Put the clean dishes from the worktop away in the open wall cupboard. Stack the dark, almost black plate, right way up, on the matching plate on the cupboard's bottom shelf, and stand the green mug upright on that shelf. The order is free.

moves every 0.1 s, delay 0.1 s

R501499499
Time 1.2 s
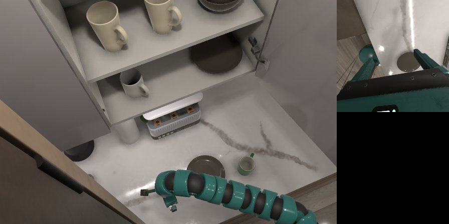C563 R477827317500600500463500593110e530769308

R498500506498500504500
R493501517494500510500
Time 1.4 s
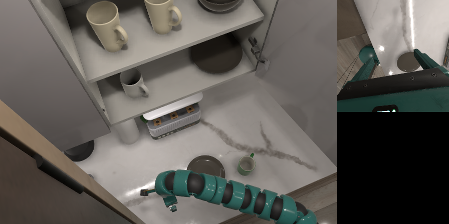C563 R476827318498600499463501593110e531770309

R491503525491500515500
R491506527490501516500
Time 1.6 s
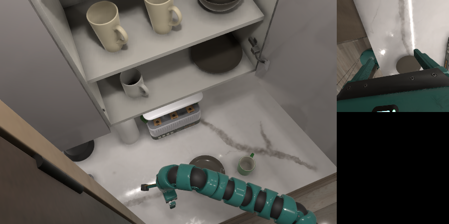C563 R474828323488599492462503593110e534773315

R492506525491501517500
R494507523492501518494
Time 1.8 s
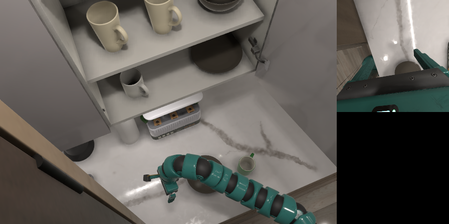C563 R471829329477596485463506593110e537779320

R498508522494501518500e525531520
R502509522496502518493e528531515
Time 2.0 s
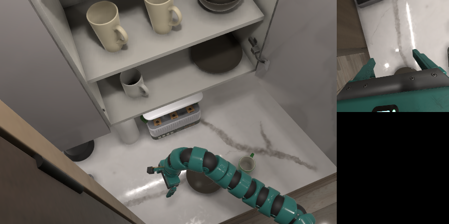C563 R470831333465591480462506592104e542786324

R504509518498504515500
R504507512500504510500
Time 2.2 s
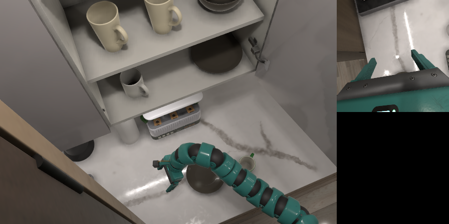C563 R471833338454586479464503593097e548792326

R503507508502503507500e508523494
R503506507503503506500e501527489
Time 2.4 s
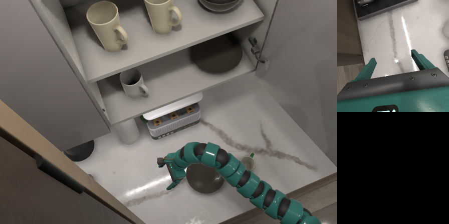C563 R471835340449584481466501594097e550796324

R503506507502504506500e494532485
R502507507504504506494e484534478
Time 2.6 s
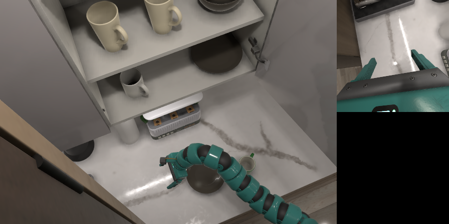C563 R472836342445582484469498595097e549803321

R503512507506506504500e477532470
R504515507506508502500e475528467
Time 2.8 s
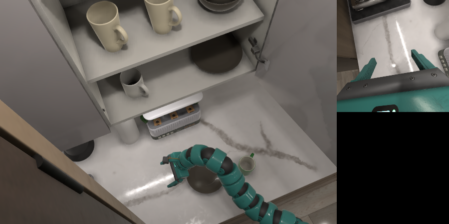C563 R472838344441580489473493596091e545810314

R506517507507508500493e476523467
R507518507510510498500e471520463
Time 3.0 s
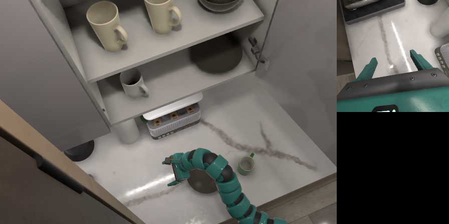C563 R474842346440580496479489597084e540815307

R507519506512511496494e469521460
R508520502513511494500e470521459
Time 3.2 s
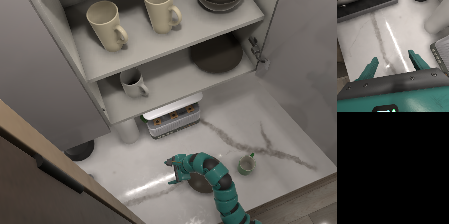C563 R475847347442581507486481597078e534819298

R509517501514512492494
R511516498514512491500
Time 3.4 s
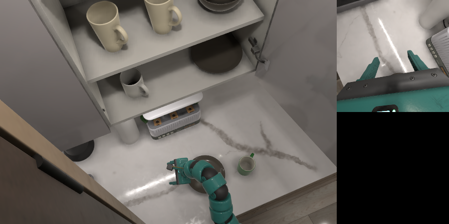C563 R477851348447582520494473596072e529823289

R513515495513511491493
R514512493513511491500e485516460
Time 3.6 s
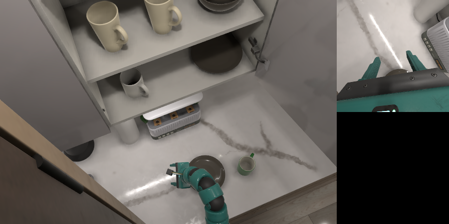C563 R480855347454583531499464593065e525827281

R514511492514511490494
R517511491514511490500e490516458
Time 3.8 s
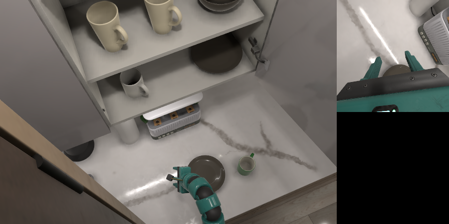C563 R483858346462582542504456590059e523831272

R518510490514511491493
R518509488514510491500
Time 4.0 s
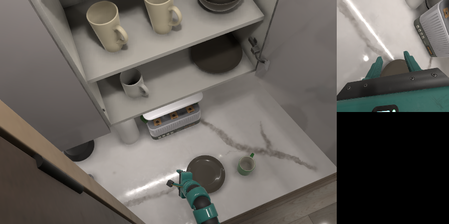C563 R488861344471580553508447584052e522834263

R518509486514510491494
R520509485514510491500
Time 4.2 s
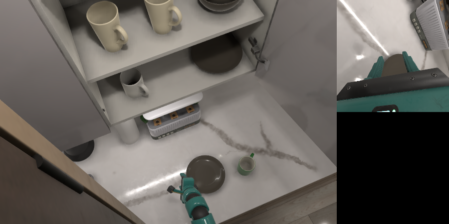C563 R492863341481576562510439578046e523840255

R521507486514510491500
R522509486514510491500e509530471
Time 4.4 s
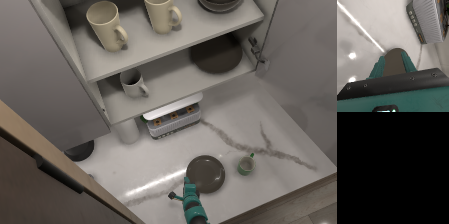C563 R496865338490570571511430571046e525846249

R522510485514509492500
R523509485515509492500
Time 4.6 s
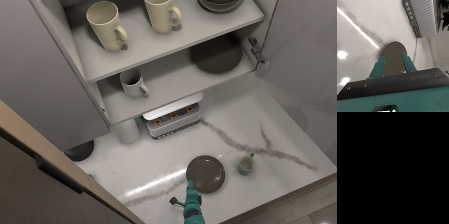C563 R501868335499563578511423563046e527853243

R525511485515509492500
R526516487515508492500
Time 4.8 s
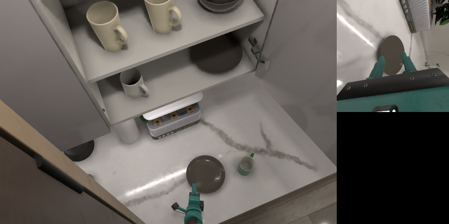C563 R506870333508553584510416553046e532860239

R525519490514508493500
R517520496509505495500
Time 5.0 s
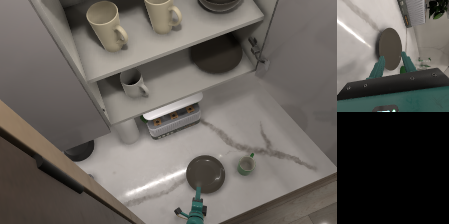C563 R511874331515543589509410543046e538868237

R508515503
R503507504
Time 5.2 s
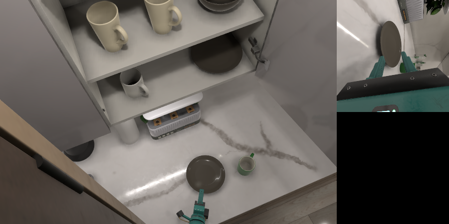C563 R513878331517540590508408539046e540872237

hold
hold
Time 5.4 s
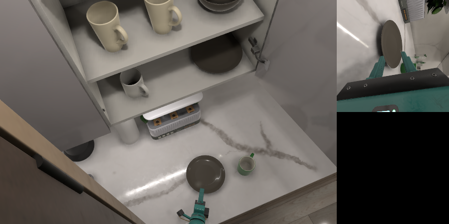C563 R513879332517540590508409540046e540872238

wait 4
R502498500
hold
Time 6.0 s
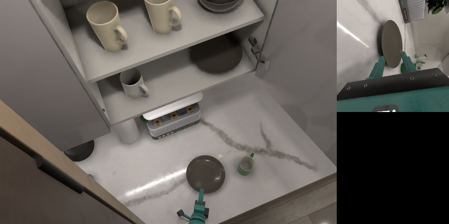C563 R513879332517541590508409540046e540872238

R502498499
R502499499
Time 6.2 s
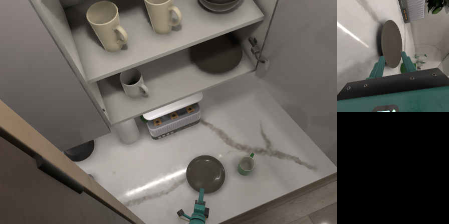C563 R514879332517541590508409540046e540872238

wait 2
R501500500
R502501502
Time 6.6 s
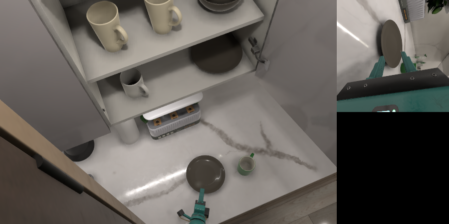C563 R514879332517541590508409540046e541872238

R502502503
R503503504
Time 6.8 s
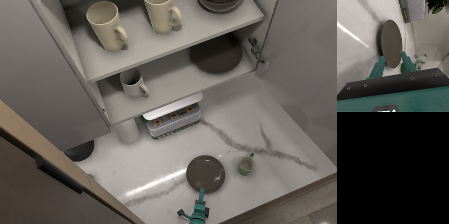C563 R514879332517541590508409540046e541872238

R503504504
R502504503
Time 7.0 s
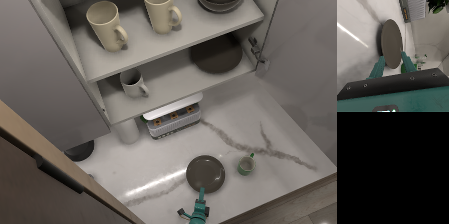C563 R514880334517541590508409540046e541872239

R502503503
R502503503
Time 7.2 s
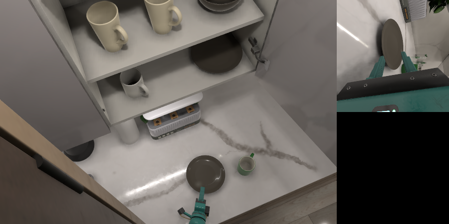C563 R514881334517541590508409540046e541873240

R502503503
R502503504500501500500
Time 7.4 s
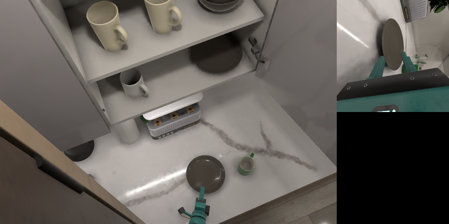C563 R514882335517541590508409540046e541873240

R501499499500500500500
hold
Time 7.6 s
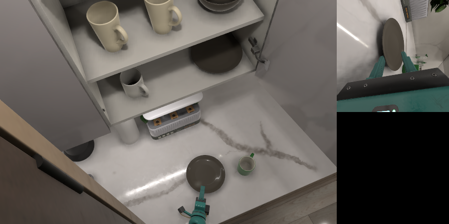C563 R514882335517541590508409540046e541873241

hold
hold
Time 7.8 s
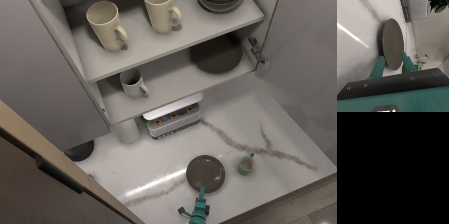C563 R514882335517541590508409540046e541873240

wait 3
R502500501
R502502502
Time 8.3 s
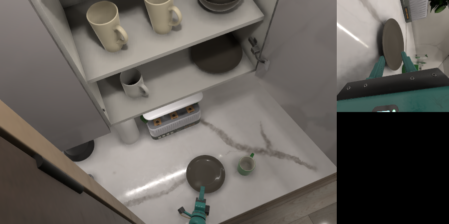C563 R514882335517541590508409540046e542873241

R502504503
R502504502
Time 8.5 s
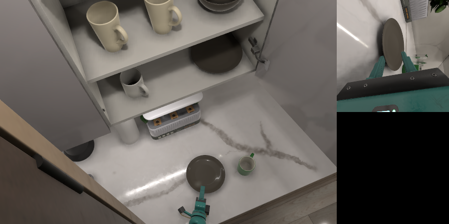C563 R515883336517541590508409540046e542874241

R501504501
R501505501
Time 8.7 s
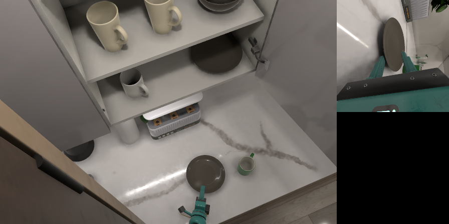C563 R515884336517541590508409540046e542874241

R501505500
R501499500
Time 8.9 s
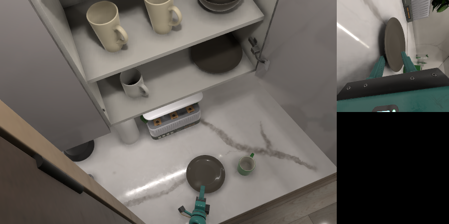C563 R515885336517540590508409540045e542875242

hold
hold
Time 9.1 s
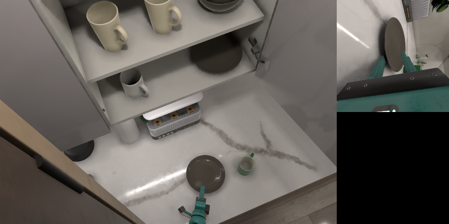C563 R515885336517541590508409540046e542874242

hold
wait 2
R503499505
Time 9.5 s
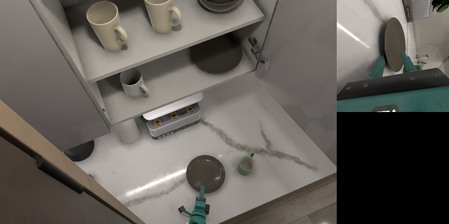C563 R515885336517541590508409540046e542874242

R504499510500501500500
R505499513
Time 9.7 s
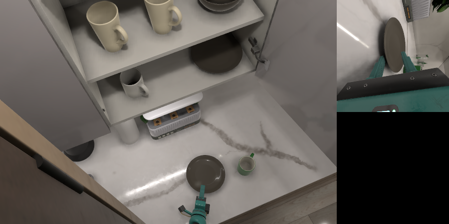C563 R515885338518541590508409540046e542874243

R504499512
R503499510
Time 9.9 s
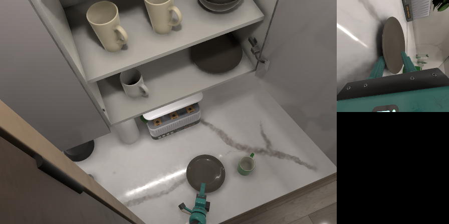C563 R516885341518541589508409540046e542874245

R503499508
R503499506501500500460
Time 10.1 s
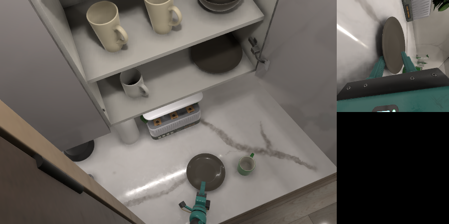C563 R516885342518541589508409540046e542874246

R502499503501500500460
R501499501500500500460
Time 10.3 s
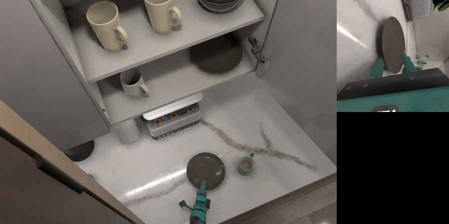C563 R516885343518541590508409540046e542874247

hold
R501498500500500500475
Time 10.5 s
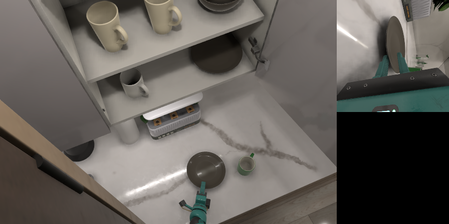C563 R516885343518541589508409540006e542874247

hold
hold
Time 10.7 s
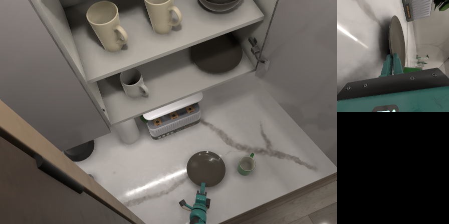C563 R516885343518542589508409541006e541874247

hold
hold
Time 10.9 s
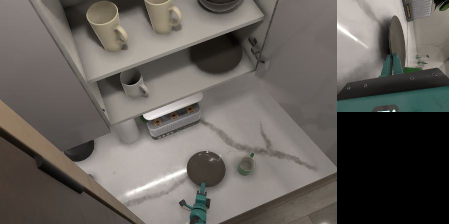C563 R516885343518542589508409541004e541874247

hold
hold
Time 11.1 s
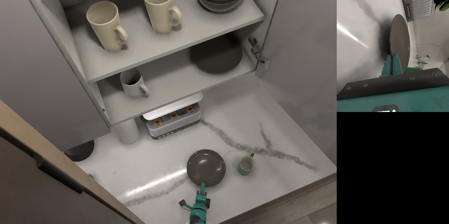C563 R516885343518542589508409541004e541874247

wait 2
R502498499502500500500
R502497499
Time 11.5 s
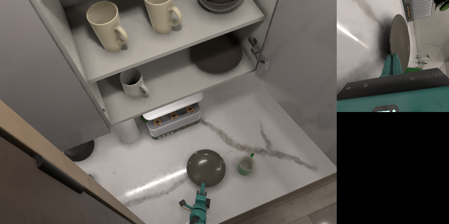C563 R516885343518542589508409541004e541874247

R501497499
hold
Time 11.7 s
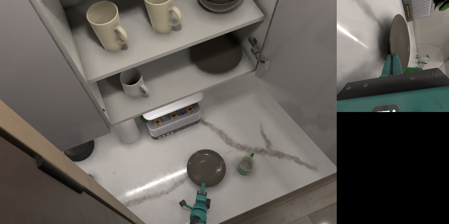C563 R516885343518542589508409541004e542874247

hold
hold
R501496499
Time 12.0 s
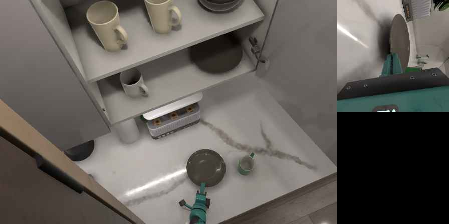C563 R516885343518542589508409541004e541874247

R501491499e500493500
R501483500e500485500
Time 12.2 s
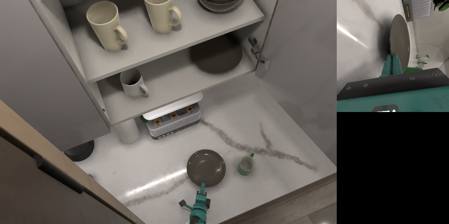C563 R516884343518542589508409541004e541873247

R502476500e500480501
R502470499e499478501
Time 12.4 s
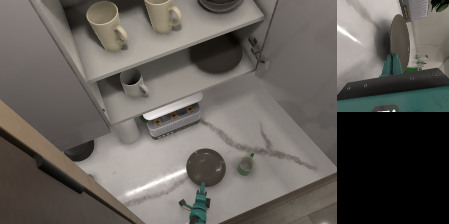C563 R516879343518542589508409541004e541868247

R502472499502500500500e500478501
R501474499e500478501
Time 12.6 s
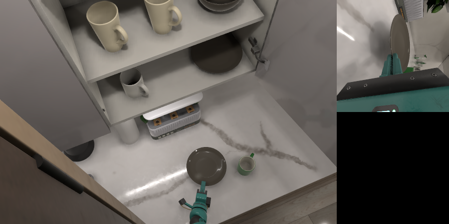C563 R516873343518541589508409540004e541863246

R501476499e500479501
R501476499e500479502
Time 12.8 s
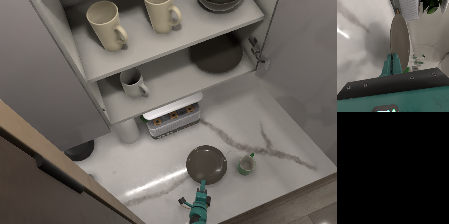C563 R516868343518541589508409540004e541858246

R501477500e501479502
R502476500e501479502
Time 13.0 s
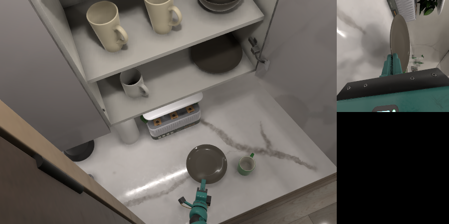C563 R516863343518541589508409540004e541854246

R502479499e501480501
R502486499e502485501
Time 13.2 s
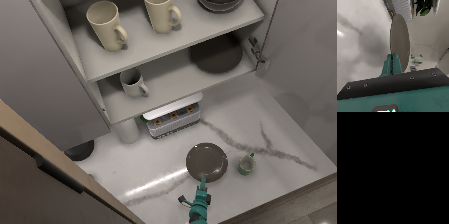C563 R516859343518541589508409540004e541849246

Re501494502
hold
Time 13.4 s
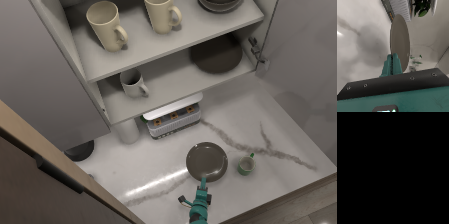C563 R516858343518541589508409540004e542847246

hold
R501496499
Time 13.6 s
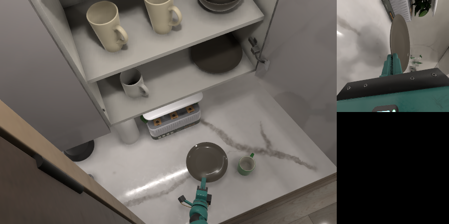C563 R516858343518541589508409540004e542847246

hold
hold
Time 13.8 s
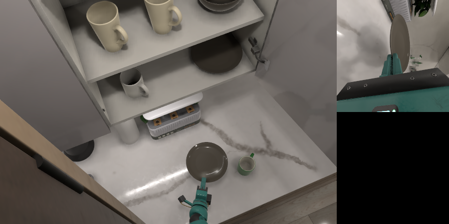C563 R516858343518541589508409540004e541847246

R502494500
R502488500
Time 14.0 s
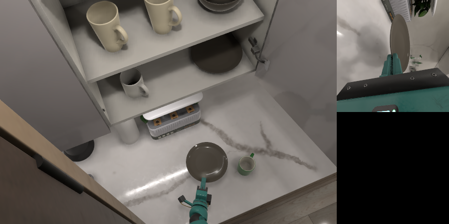C563 R516857343518541589508409540004e541847246

R501478500
R501469500
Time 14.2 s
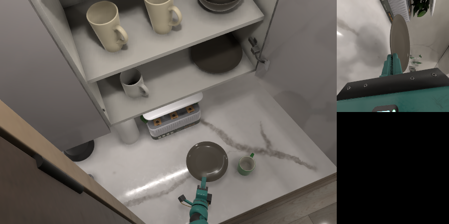C563 R516854343518541589508409541004e540845247

R501461501
R503454501502501499500
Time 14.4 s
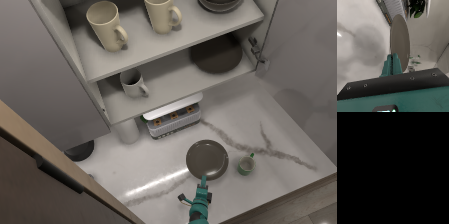C563 R516846343518541589508409541004e538842247

R505448501e481477506
R506446501503501500500
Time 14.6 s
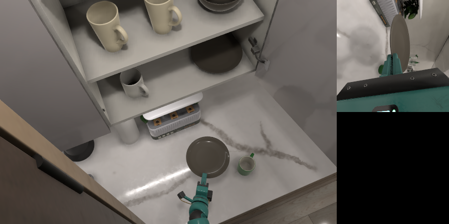C563 R517836343519541589508409540004e534837248

R507443501
R508442501
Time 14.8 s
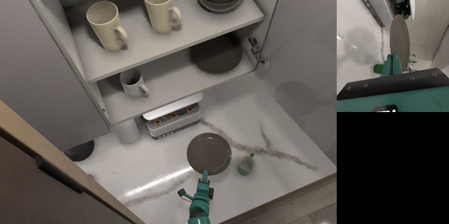C563 R518824344519540590509408539004e530832250

R509443501503501499500
R508442501e480469512
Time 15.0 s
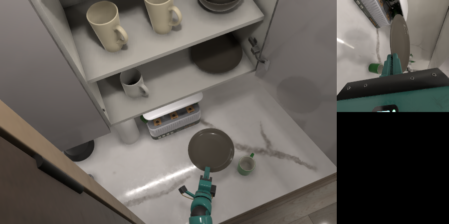C563 R519812344519540590509408539004e526826252

R510443501504500500500e481467511
R510443502504500501500e482466513
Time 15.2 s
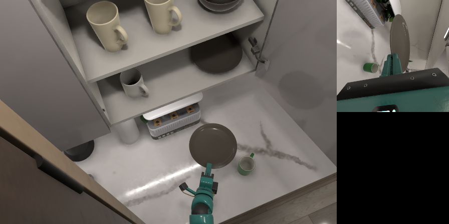C563 R521800345519539590509408538004e522818254

R510443503504500500500e483466516
R510442504505499500500e484463517
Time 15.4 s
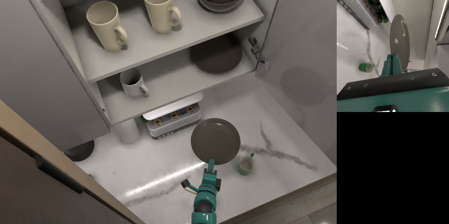C563 R522789345519538591510407536004e518810257

R510443505505499500500
R510443506505500500500
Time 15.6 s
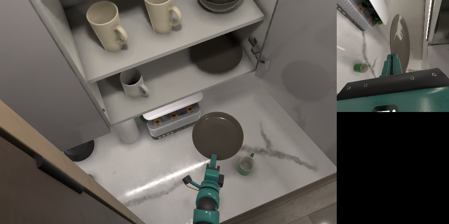C563 R524777347518535592510406534004e515802260

R510444508505499500500
R510444511505498501500
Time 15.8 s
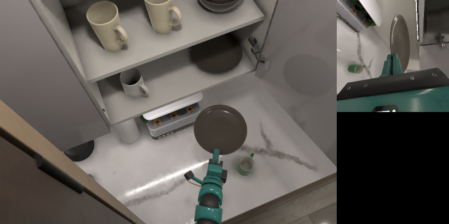C563 R526765348518533593510406532004e512793265

R509446515505498500500
R508450518504498500500
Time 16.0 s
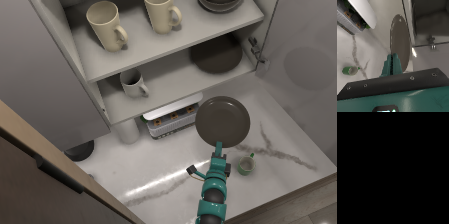C563 R527754352516531594509405530004e510784270

R506457524503497500500
R504464529501496500500
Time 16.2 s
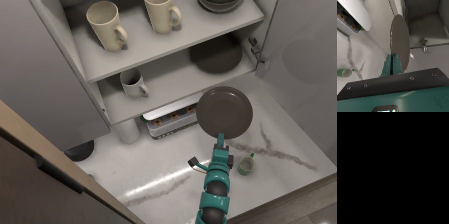C563 R528745357514531594509405530004e510775276

R503470534500496499500
R501476537499496499500
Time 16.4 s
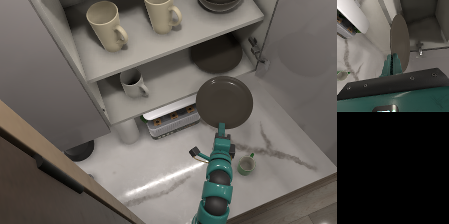C563 R528739364512532594507405531004e512768284

R501481539499495499500
R500485540498494499500
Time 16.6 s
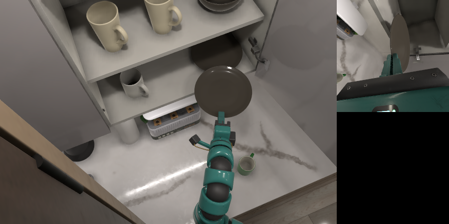C563 R528735373509534594505406533004e515763292

R500488540498494499500
R500490539498494500500
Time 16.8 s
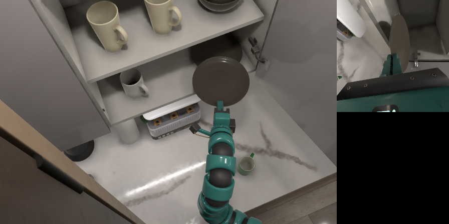C563 R527732381505537593503407536004e519759301

R500493538497494500500
R501494537497495500500
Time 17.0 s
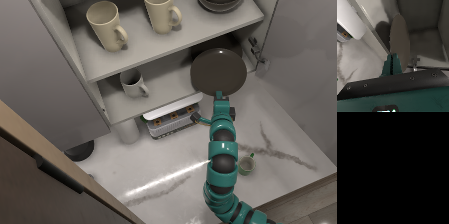C563 R527731390501540592501408540004e525755309

R502495534497495500500
R501498531497495500500
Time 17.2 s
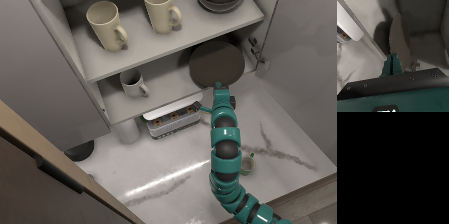C563 R526730398499543590499410543004e530752316

R502498528497495500500
R502499524497496500500
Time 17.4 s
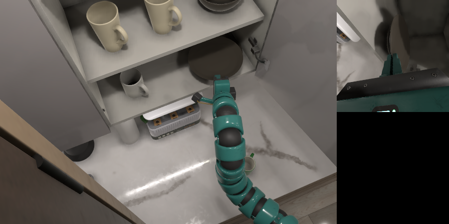C563 R526730404496546589497411546004e536749322

R502500520498497501500
R500502518
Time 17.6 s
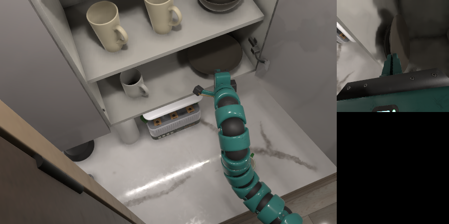C563 R527731409494549587496413549004e540746326

R500500511
R499499503e506500504
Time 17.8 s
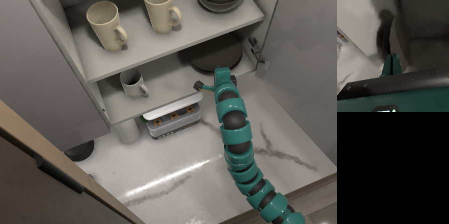C563 R527731412493549587496413549004e542746328

hold
hold
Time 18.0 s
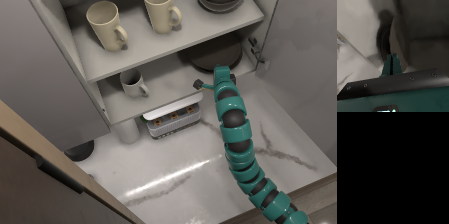C563 R526730412493548587496412548004e543745328

R501501499
R501499499
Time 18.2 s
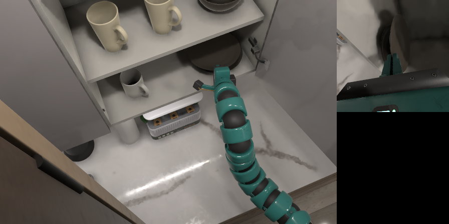C563 R526731412493549587496413548004e543745328

R501498499
R503500501501500500500
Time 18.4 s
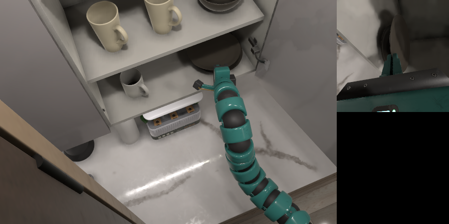C563 R526731412493549587496413548004e543745328

R506504506499500500500
R509508510498500500500
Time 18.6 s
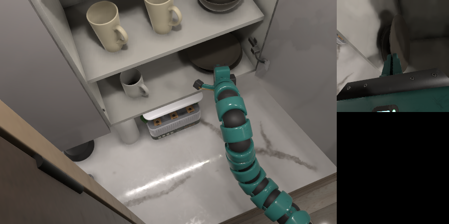C563 R527732414493550586496413550004e544745329

R510509511497500500500
R509507509498500500500
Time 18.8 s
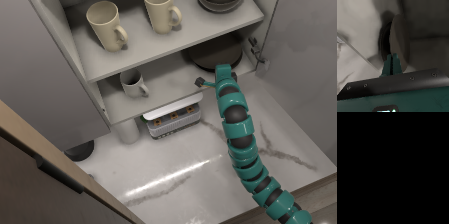C563 R529735417493553585496415552004e547745332

R508503506499500500500
R505503503
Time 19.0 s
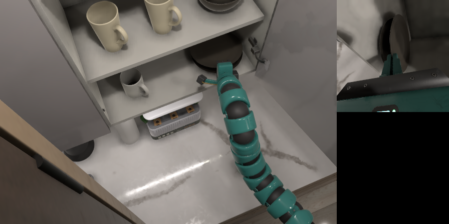C563 R530736418493554584496416554004e549744333

R502505500
R500506498
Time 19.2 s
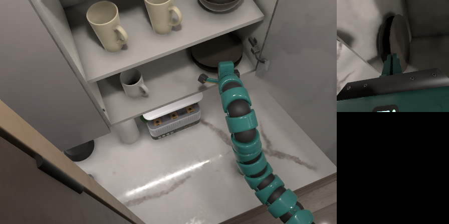C563 R531738419493554584496416554004e549746334

R500504498
hold
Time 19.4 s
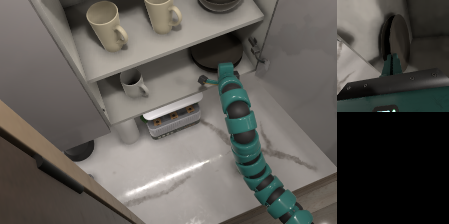C563 R531739419493554584496416554004e548747333

R501500499
hold
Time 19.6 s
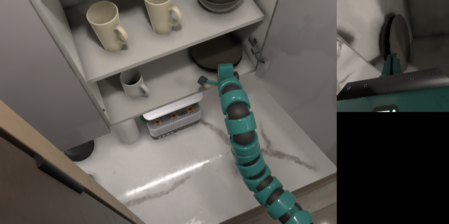C563 R531739419493554584496416554004e548748333

hold
R501499499499500500512
hold
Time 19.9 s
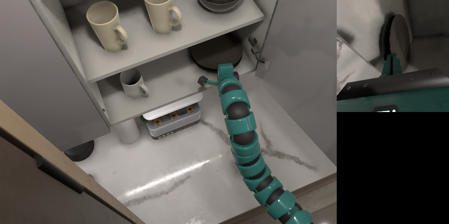C563 R531739419493554584496416554004e548747333

hold
hold
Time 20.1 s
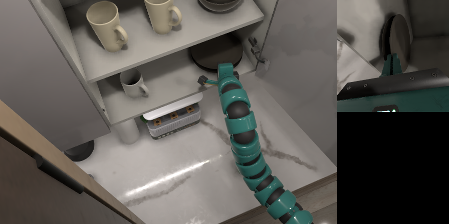C563 R531739419493555584496416554004e549747333

hold
hold
hold
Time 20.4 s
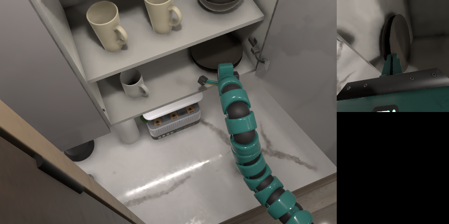C563 R531739419493555584496416554016e549747333

hold
hold
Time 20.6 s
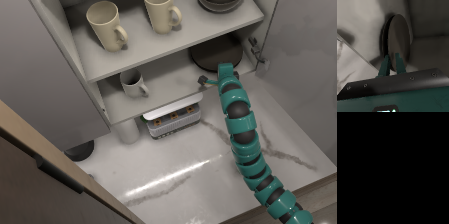C563 R531739419493555583496416554016e549747333

R501498497
R501497495
R501495492
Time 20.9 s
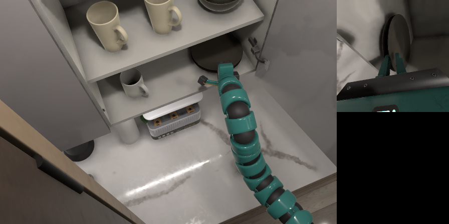C563 R531739418493555583495416554016e548747333

R502494489
R502493488
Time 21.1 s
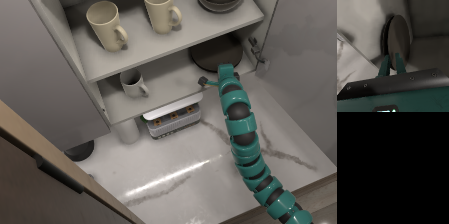C563 R531738416493555584496416554016e548747332

R502493487
R501493486
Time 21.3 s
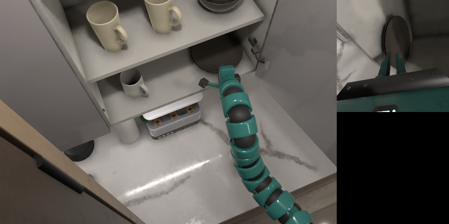C563 R531736414493554584496416554016e547747331

R501493485
R501494488
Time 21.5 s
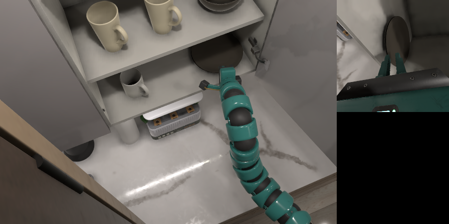C563 R531735411493554584495416554016e545746329

hold
hold
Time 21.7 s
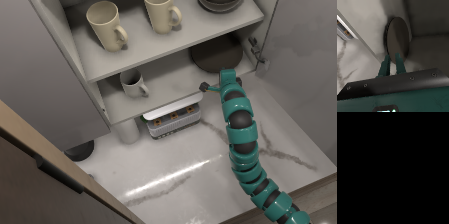C563 R531734409493554584495416554016e545746328

hold
hold
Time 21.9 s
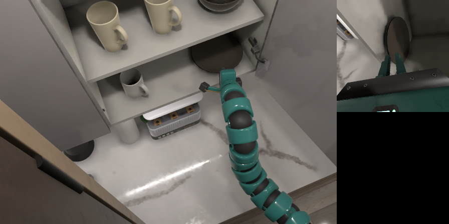C563 R531735410493555584495416554016e545746328

R502497493
R502497487
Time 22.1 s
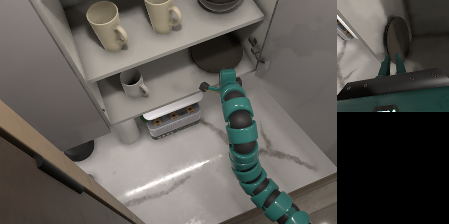C563 R532734409493555584496416554016e545746328

R500504487502502502500
R498514491503504504500
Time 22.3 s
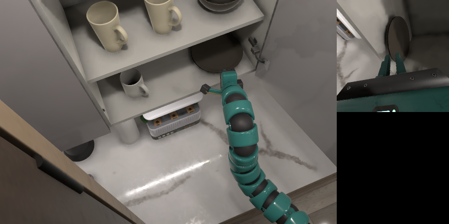C563 R532735406493554584497416553016e542748326

R499521492504506506500
R501524490505508508500
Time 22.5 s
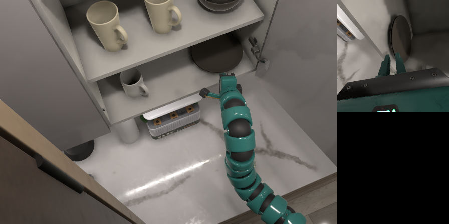C563 R531739405494551586503414551016e539754323

R503531488504509510500
R505533487504510511500
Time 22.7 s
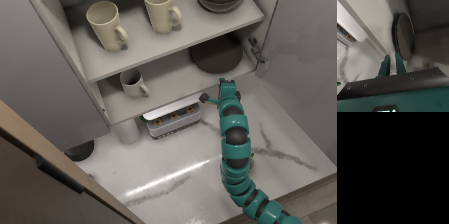C563 R532746402496548588513413548016e536762319

R507537487504511511500
R507539485504511512514
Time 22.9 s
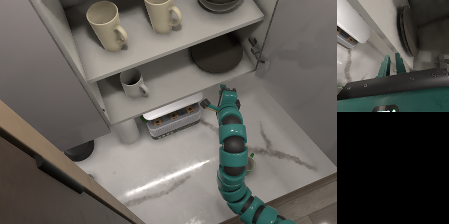C563 R533753400499545589523413544016e534771314

R508541484504511513500
R510542483504512513526
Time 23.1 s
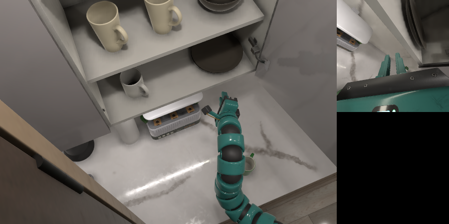C563 R534762397501543590535415540016e532781309

R511544483503512513500
R511545482503512514539
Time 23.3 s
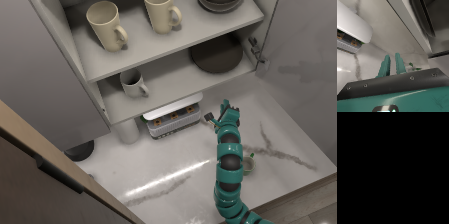C563 R537772393505541591546418534037e532791304

R512546481503511514500e498538465
R512547480503511514512e498536463
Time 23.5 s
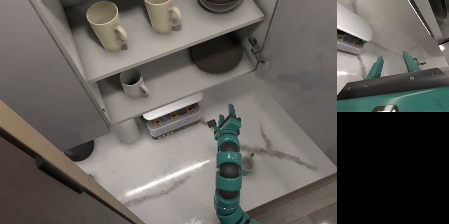C563 R539781389508540591557423528055e532799297

R512547479503512514500e502537466
R513547479503512514513e507538468
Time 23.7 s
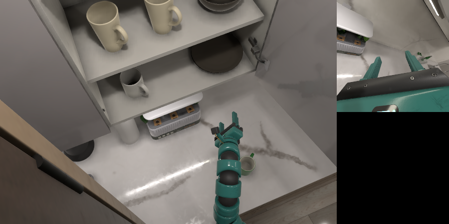C563 R541791385512539591567429522067e533807289

R515547479503511514500e510536468
R515547479503510514513e511534468
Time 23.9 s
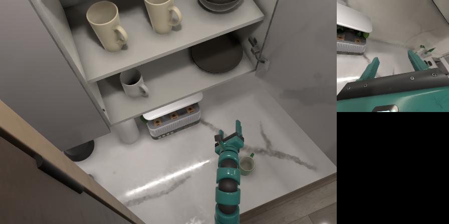C563 R544802381515538591576436514080e535815282

R514548478503510514500e512532467
R514548478503510514513e512529467
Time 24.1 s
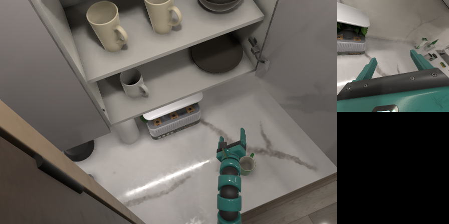C563 R547812376517538591583444508093e538822274

R515546477503510514500
R515546477502510514500
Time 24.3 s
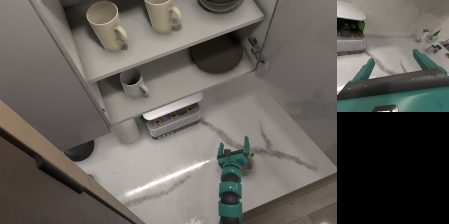C563 R550822372520538590588453500106e541828267

R515546478502509514500
R515545478503509514500
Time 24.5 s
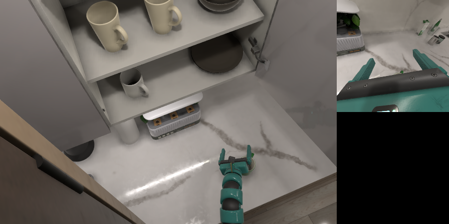C563 R553832367522539589592463494106e545833260

R516544478503509514500e514517471
R515543479502508514500e513514473
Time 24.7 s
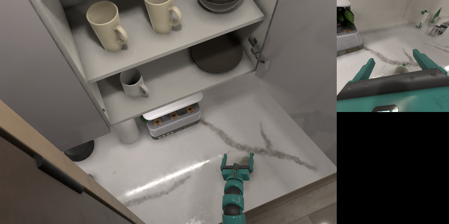C563 R557842363524540589595472487106e548837254

R514542480502507513500e514514476
R513540481502507512500e514514478
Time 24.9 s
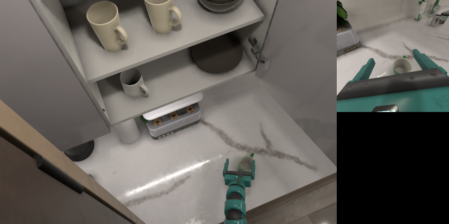C563 R560851359524541588597482482106e551840249

R512538482502506511500e513513480
R512535484502505510500e512512483
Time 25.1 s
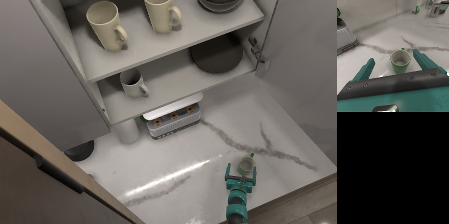C563 R562859355525542587597490477106e554843244

R511532487502504508500e510511487
R508528490501503507500e509510491
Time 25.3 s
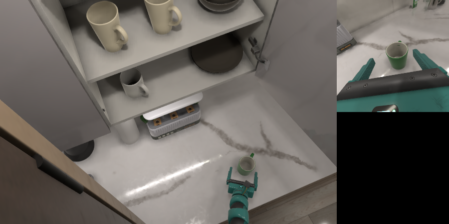C563 R565866352525542587596497474106e557845241

R504524493e508510496
R502519497e507510499
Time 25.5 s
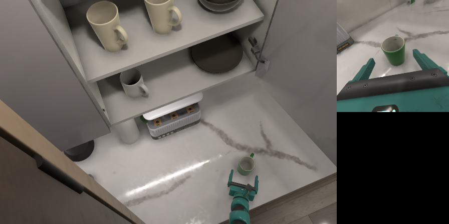C563 R565872351525543587596500473106e559847240

R501510499500500500500e503506501
hold
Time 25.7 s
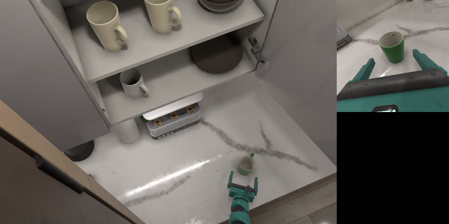C563 R565875351525542587596500472106e560849240

hold
hold
hold
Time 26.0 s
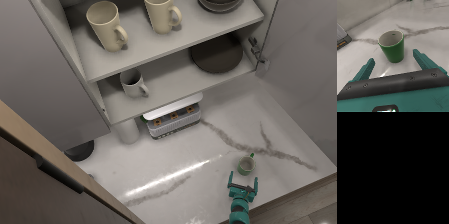C563 R565875351525543587596500472106e560849240

R500500499
hold
hold
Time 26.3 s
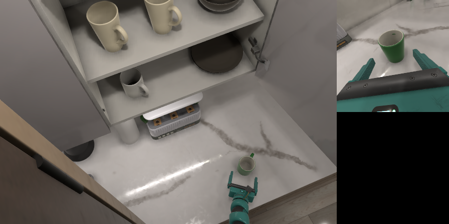C563 R565875351525543587596500473106e560849240

hold
R509502510
R516504520
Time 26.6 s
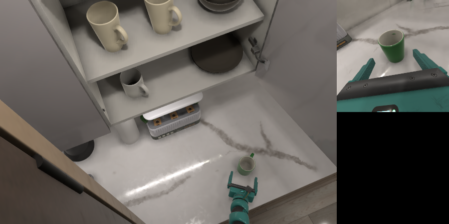C563 R566875352525543587596500473106e560849241

R517505526
R513505526
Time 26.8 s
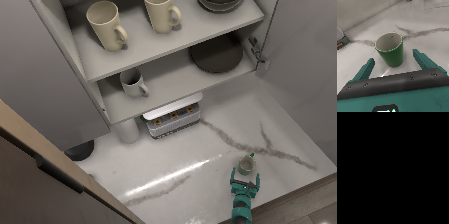C563 R570876358525542587596500472106e561851247

R510505527
R509504526
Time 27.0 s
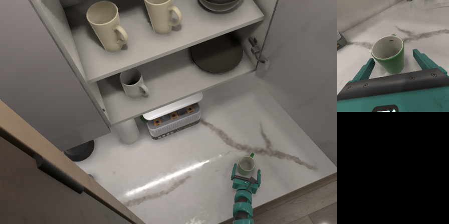C563 R572878364525542587596500472106e562852253

R507503520e502502521
R505502512500500500500e500500514
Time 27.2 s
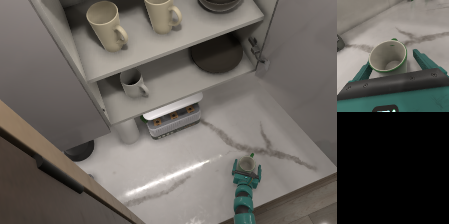C563 R573879369525542587596500472106e562853257

R503500505
hold
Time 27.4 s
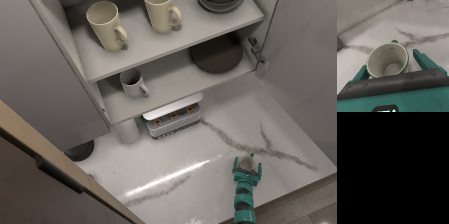C563 R574879371525542587596500472106e562853259

R501499500
hold
hold
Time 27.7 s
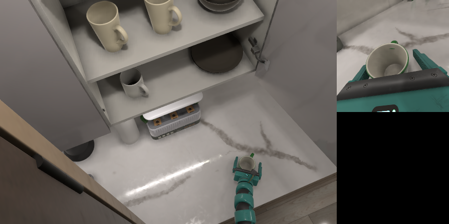C563 R574879371525542587596500472106e563853259

R501498499500500500460
R500499499500500500460
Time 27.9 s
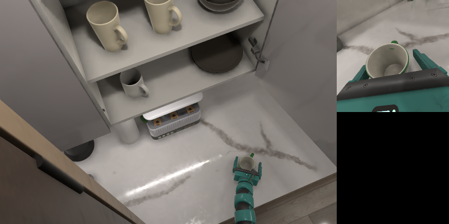C563 R574879371525542587596500472106e563853259

R500499499501500501460
hold
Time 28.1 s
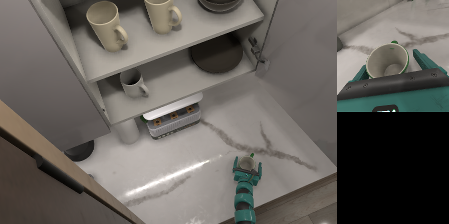C563 R573879371525542587596500472094e563853259

R501499500500500500460
R501499500500500500490
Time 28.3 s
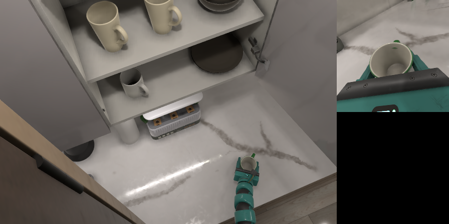C563 R574879371525542587596500472079e563853259

R501497499500500500490
R501493499500500500490
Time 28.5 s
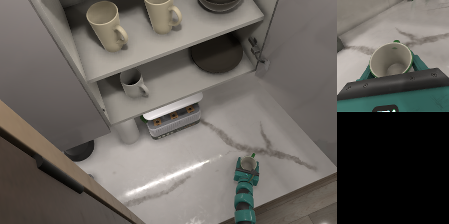C563 R574879371525542587596500472079e563853259

R501487499
R501483499
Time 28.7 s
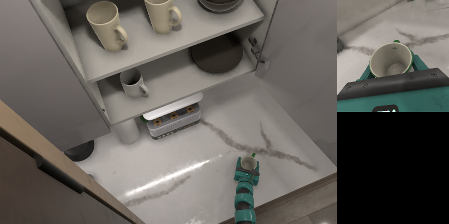C563 R574877371525542587596500472079e562852259

R500480499
R500479499
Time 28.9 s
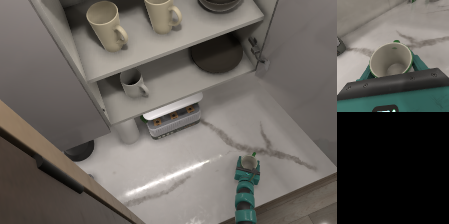C563 R574873371525542587596500472079e562850259

R501482499
R501490500
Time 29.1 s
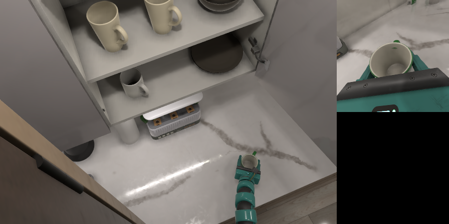C563 R574869371525542587596500472079e561849259

hold
hold
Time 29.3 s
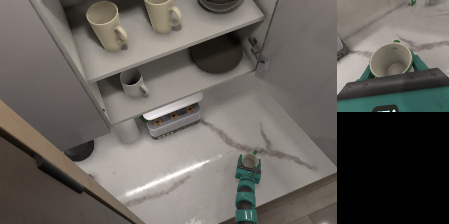C563 R574869371525542587596500472079e561849259

hold
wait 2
R501493499
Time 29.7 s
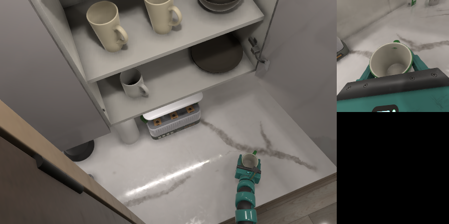C563 R574869371525542587596500472079e561849259

R500486499
R495476502500499500500e491489506
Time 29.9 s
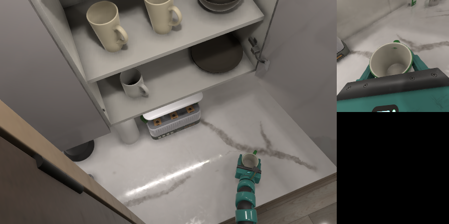C563 R573866371525542587596500472079e561848260

R490468505
R487459507500498500500
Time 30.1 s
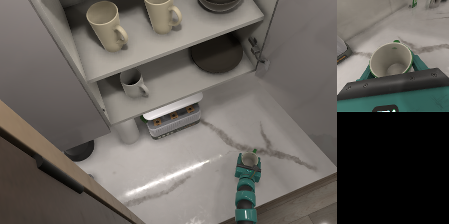C563 R571860372524543587596500473079e558845261

R485453508
R483450508500497499500
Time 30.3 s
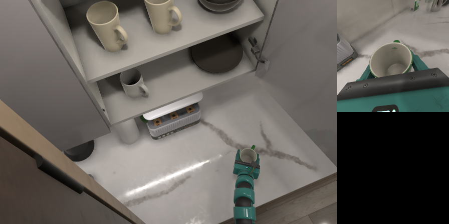C563 R568850374523543587597500475079e555841264

R482447508500497500500e483476521
R482447507500497500500e481473521
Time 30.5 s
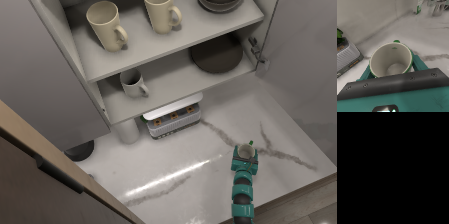C563 R564839375521543588597500477079e552836268

R482447507500497500500e480472522
R482447507500497500500e481472523
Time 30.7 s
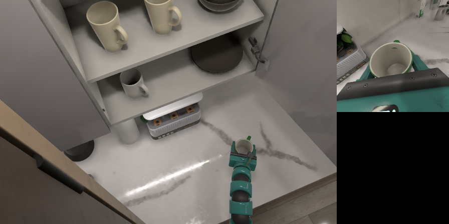C563 R560829377519543588598499479079e547830273

R481446507501497500500e480470523
R482446505500497500500
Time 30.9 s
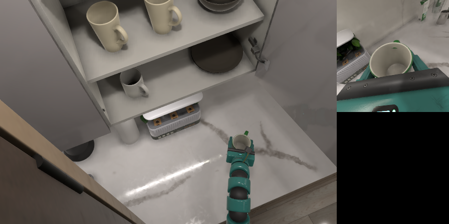C563 R555818378517543588598499481079e543824277

R482445505500496500500
R481446504500496500500
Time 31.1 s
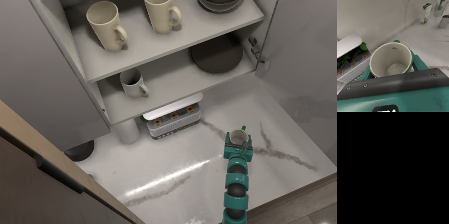C563 R551806379515544589599499484079e539816282

R482447504501497500500
R481446504501497500500
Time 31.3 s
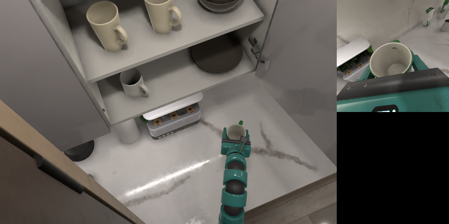C563 R547795380513543589599499486079e535809287

R481447504500497500500
R480447503500496500500
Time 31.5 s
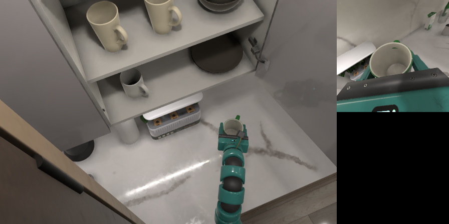C563 R542784381511543589599499488079e531800291

R480447503501496500500e483455515
R480446504501496500500
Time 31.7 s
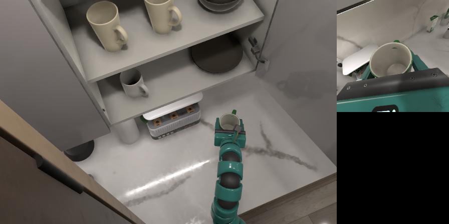C563 R538773382509543590600499491079e527791294

R480448504501496500500
R479448504501496500500
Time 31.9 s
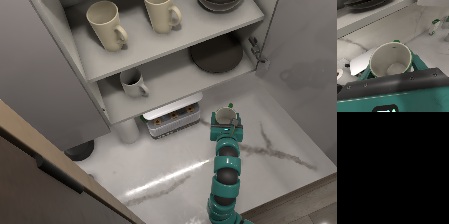C563 R533762383506543590600499494079e524781297

R477448505501496500500
R476449507501495500500
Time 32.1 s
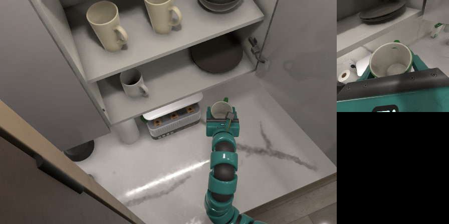C563 R528751384504543590600499496079e522772300

R474452509502495500500
R472456512502494500500
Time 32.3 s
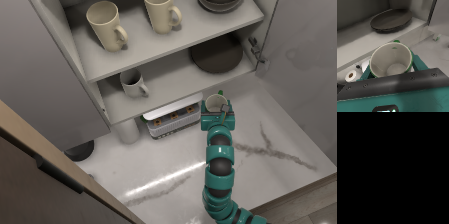C563 R522741386501542591600498499079e521763303

R470462515502493500500
R470467518501493500500
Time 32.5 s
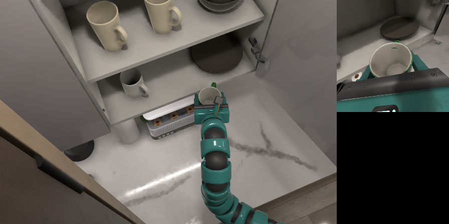C563 R515733390498541591600497504079e521755306

R469472521501492501500
R469481523501491500500
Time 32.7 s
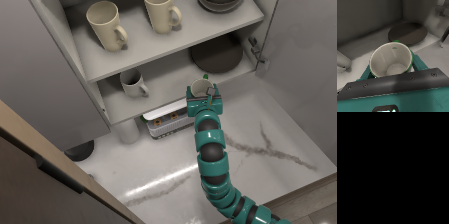C563 R508727394493541591600498508079e523748311

R470487524502491500500
R471493525501490501500
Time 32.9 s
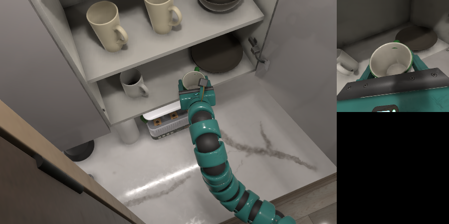C563 R502724399488540591599497514079e525744315

R473496525500490501500
R477499524500490501500
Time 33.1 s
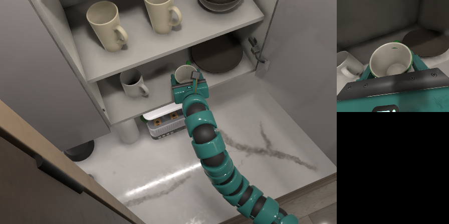C563 R495724405482541590598497521079e527741320

R479500522500490502500
R482501520499490502500e519485520
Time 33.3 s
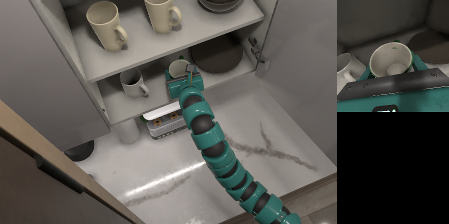C563 R490724410476541588596498527079e530738324

R485502518499490501500
R489505517499492501500
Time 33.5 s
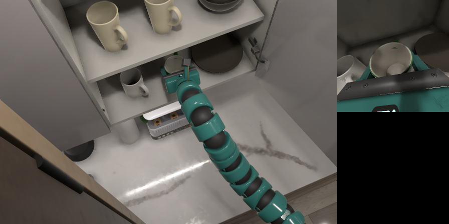C563 R487724414470542586594498534079e534735328

R490507515499494501500
R492510513500496501500
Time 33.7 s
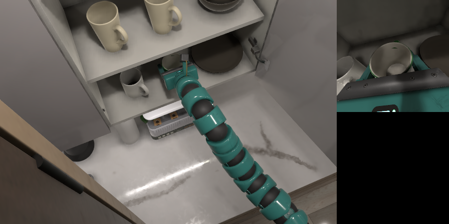C563 R484726418466542584593499538079e535732330

R496515511
R498513507500499501500
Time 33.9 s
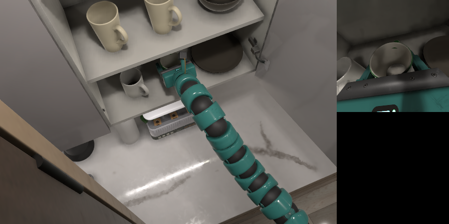C563 R483729421465542584592499539079e536733331

R499511503
hold
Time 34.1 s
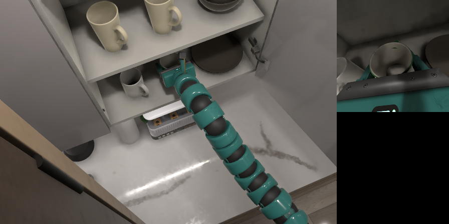C563 R483731422464542583592500539079e536735332

R501501499
hold
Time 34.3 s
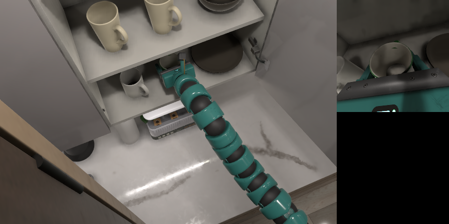C563 R482732422464542583592500539079e535736332

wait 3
R502499498
hold
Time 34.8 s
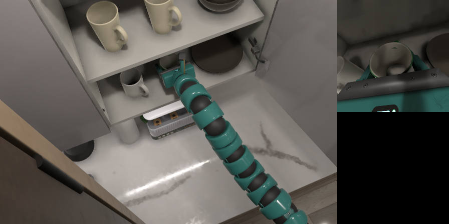C563 R482732422464542583592500539079e535736332

hold
hold
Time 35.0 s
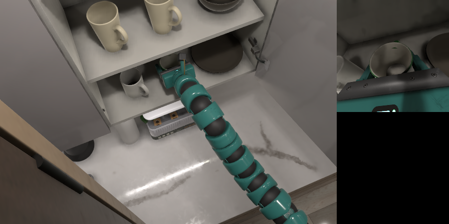C563 R482732422464542583592500539079e535736332

hold
R502500499
R502503499
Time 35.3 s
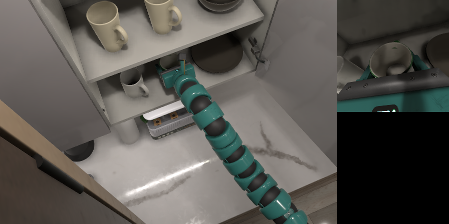C563 R482732422464542583592500539079e535736332

R502504499
R502503499
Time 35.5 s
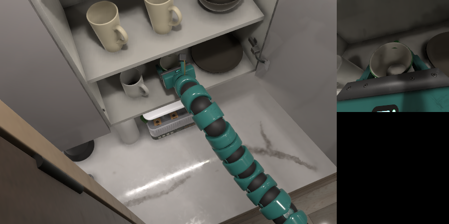C563 R483734422465542583592500539079e535738332

R502502499
R502503499
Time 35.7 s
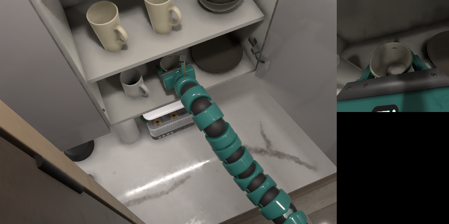C563 R483735422464542583592500539079e535739332

R502498499500500500500
hold
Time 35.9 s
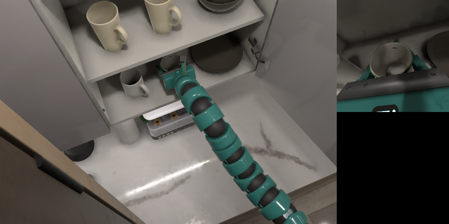C563 R483735422464542583592500539079e535739332

R501498499
hold
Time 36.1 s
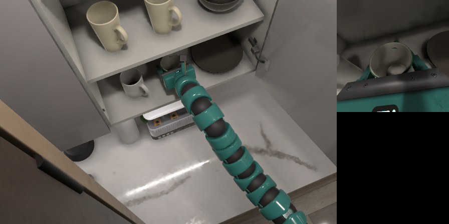C563 R483735422464542583592500539079e535739332

R501498498
hold
R501499498500500500518
hold
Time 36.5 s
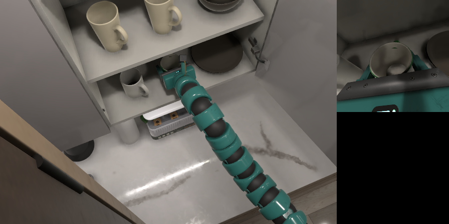C563 R483735422464542583592500539079e535739332

hold
hold
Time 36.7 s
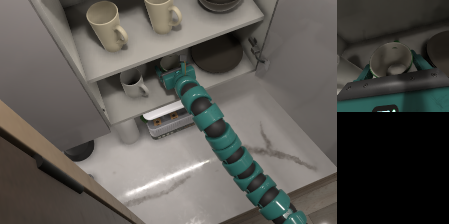C563 R483735422464542583592500539097e535739332

hold
R503498494501500500500
R506496488
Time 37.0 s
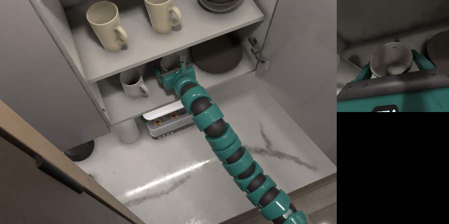C563 R483735422464542583592500539097e535740332

R509495479502500500500
R512494472503500501500
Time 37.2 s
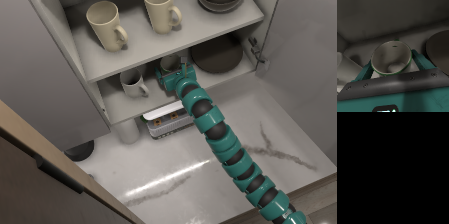C563 R484734419464541584592500539097e535744330

R514494466504500501500
R516493462504501501500
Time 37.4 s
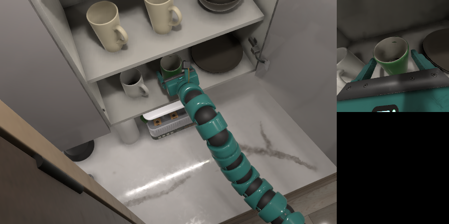C563 R487732412463538585592500540097e533750326

R515492464503501501500
R514495469502501501500
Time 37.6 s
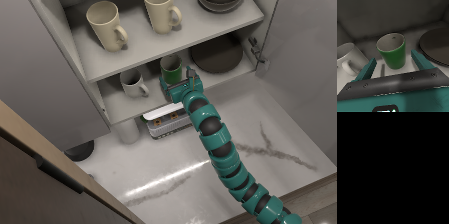C563 R490731404463536586592500539097e531754321

R510495478502500501500
R507499486
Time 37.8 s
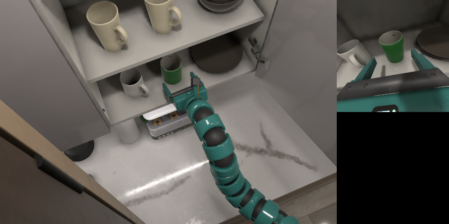C563 R493730398463533587592500539097e530756317

R505498493501501500500
hold
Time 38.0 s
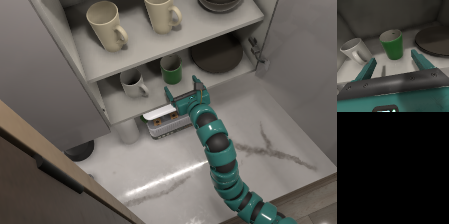C563 R494730396463533587592500540097e529757316

R501499498
hold
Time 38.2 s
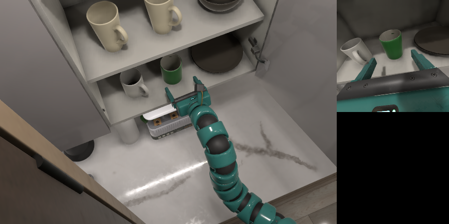C563 R494730396463533587592500539097e529757316

hold
hold
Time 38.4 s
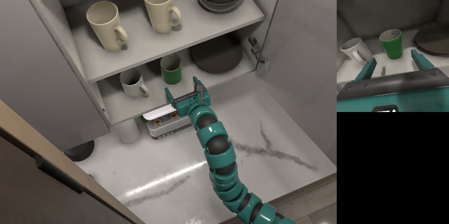C563 R494730396463533587592500539097e529757315

hold
hold
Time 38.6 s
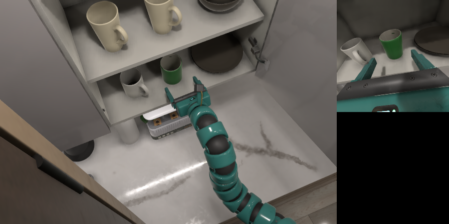C563 R494730396463533587592500539097e529757315

hold
hold
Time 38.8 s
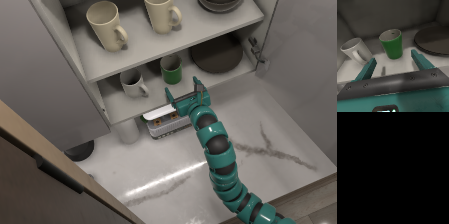C563 R494730396463533587592500539097e529757315

hold
hold
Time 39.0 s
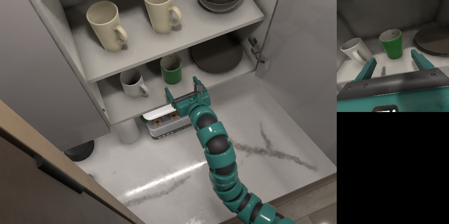C563 R494730396463533587592500539097e529757315

done
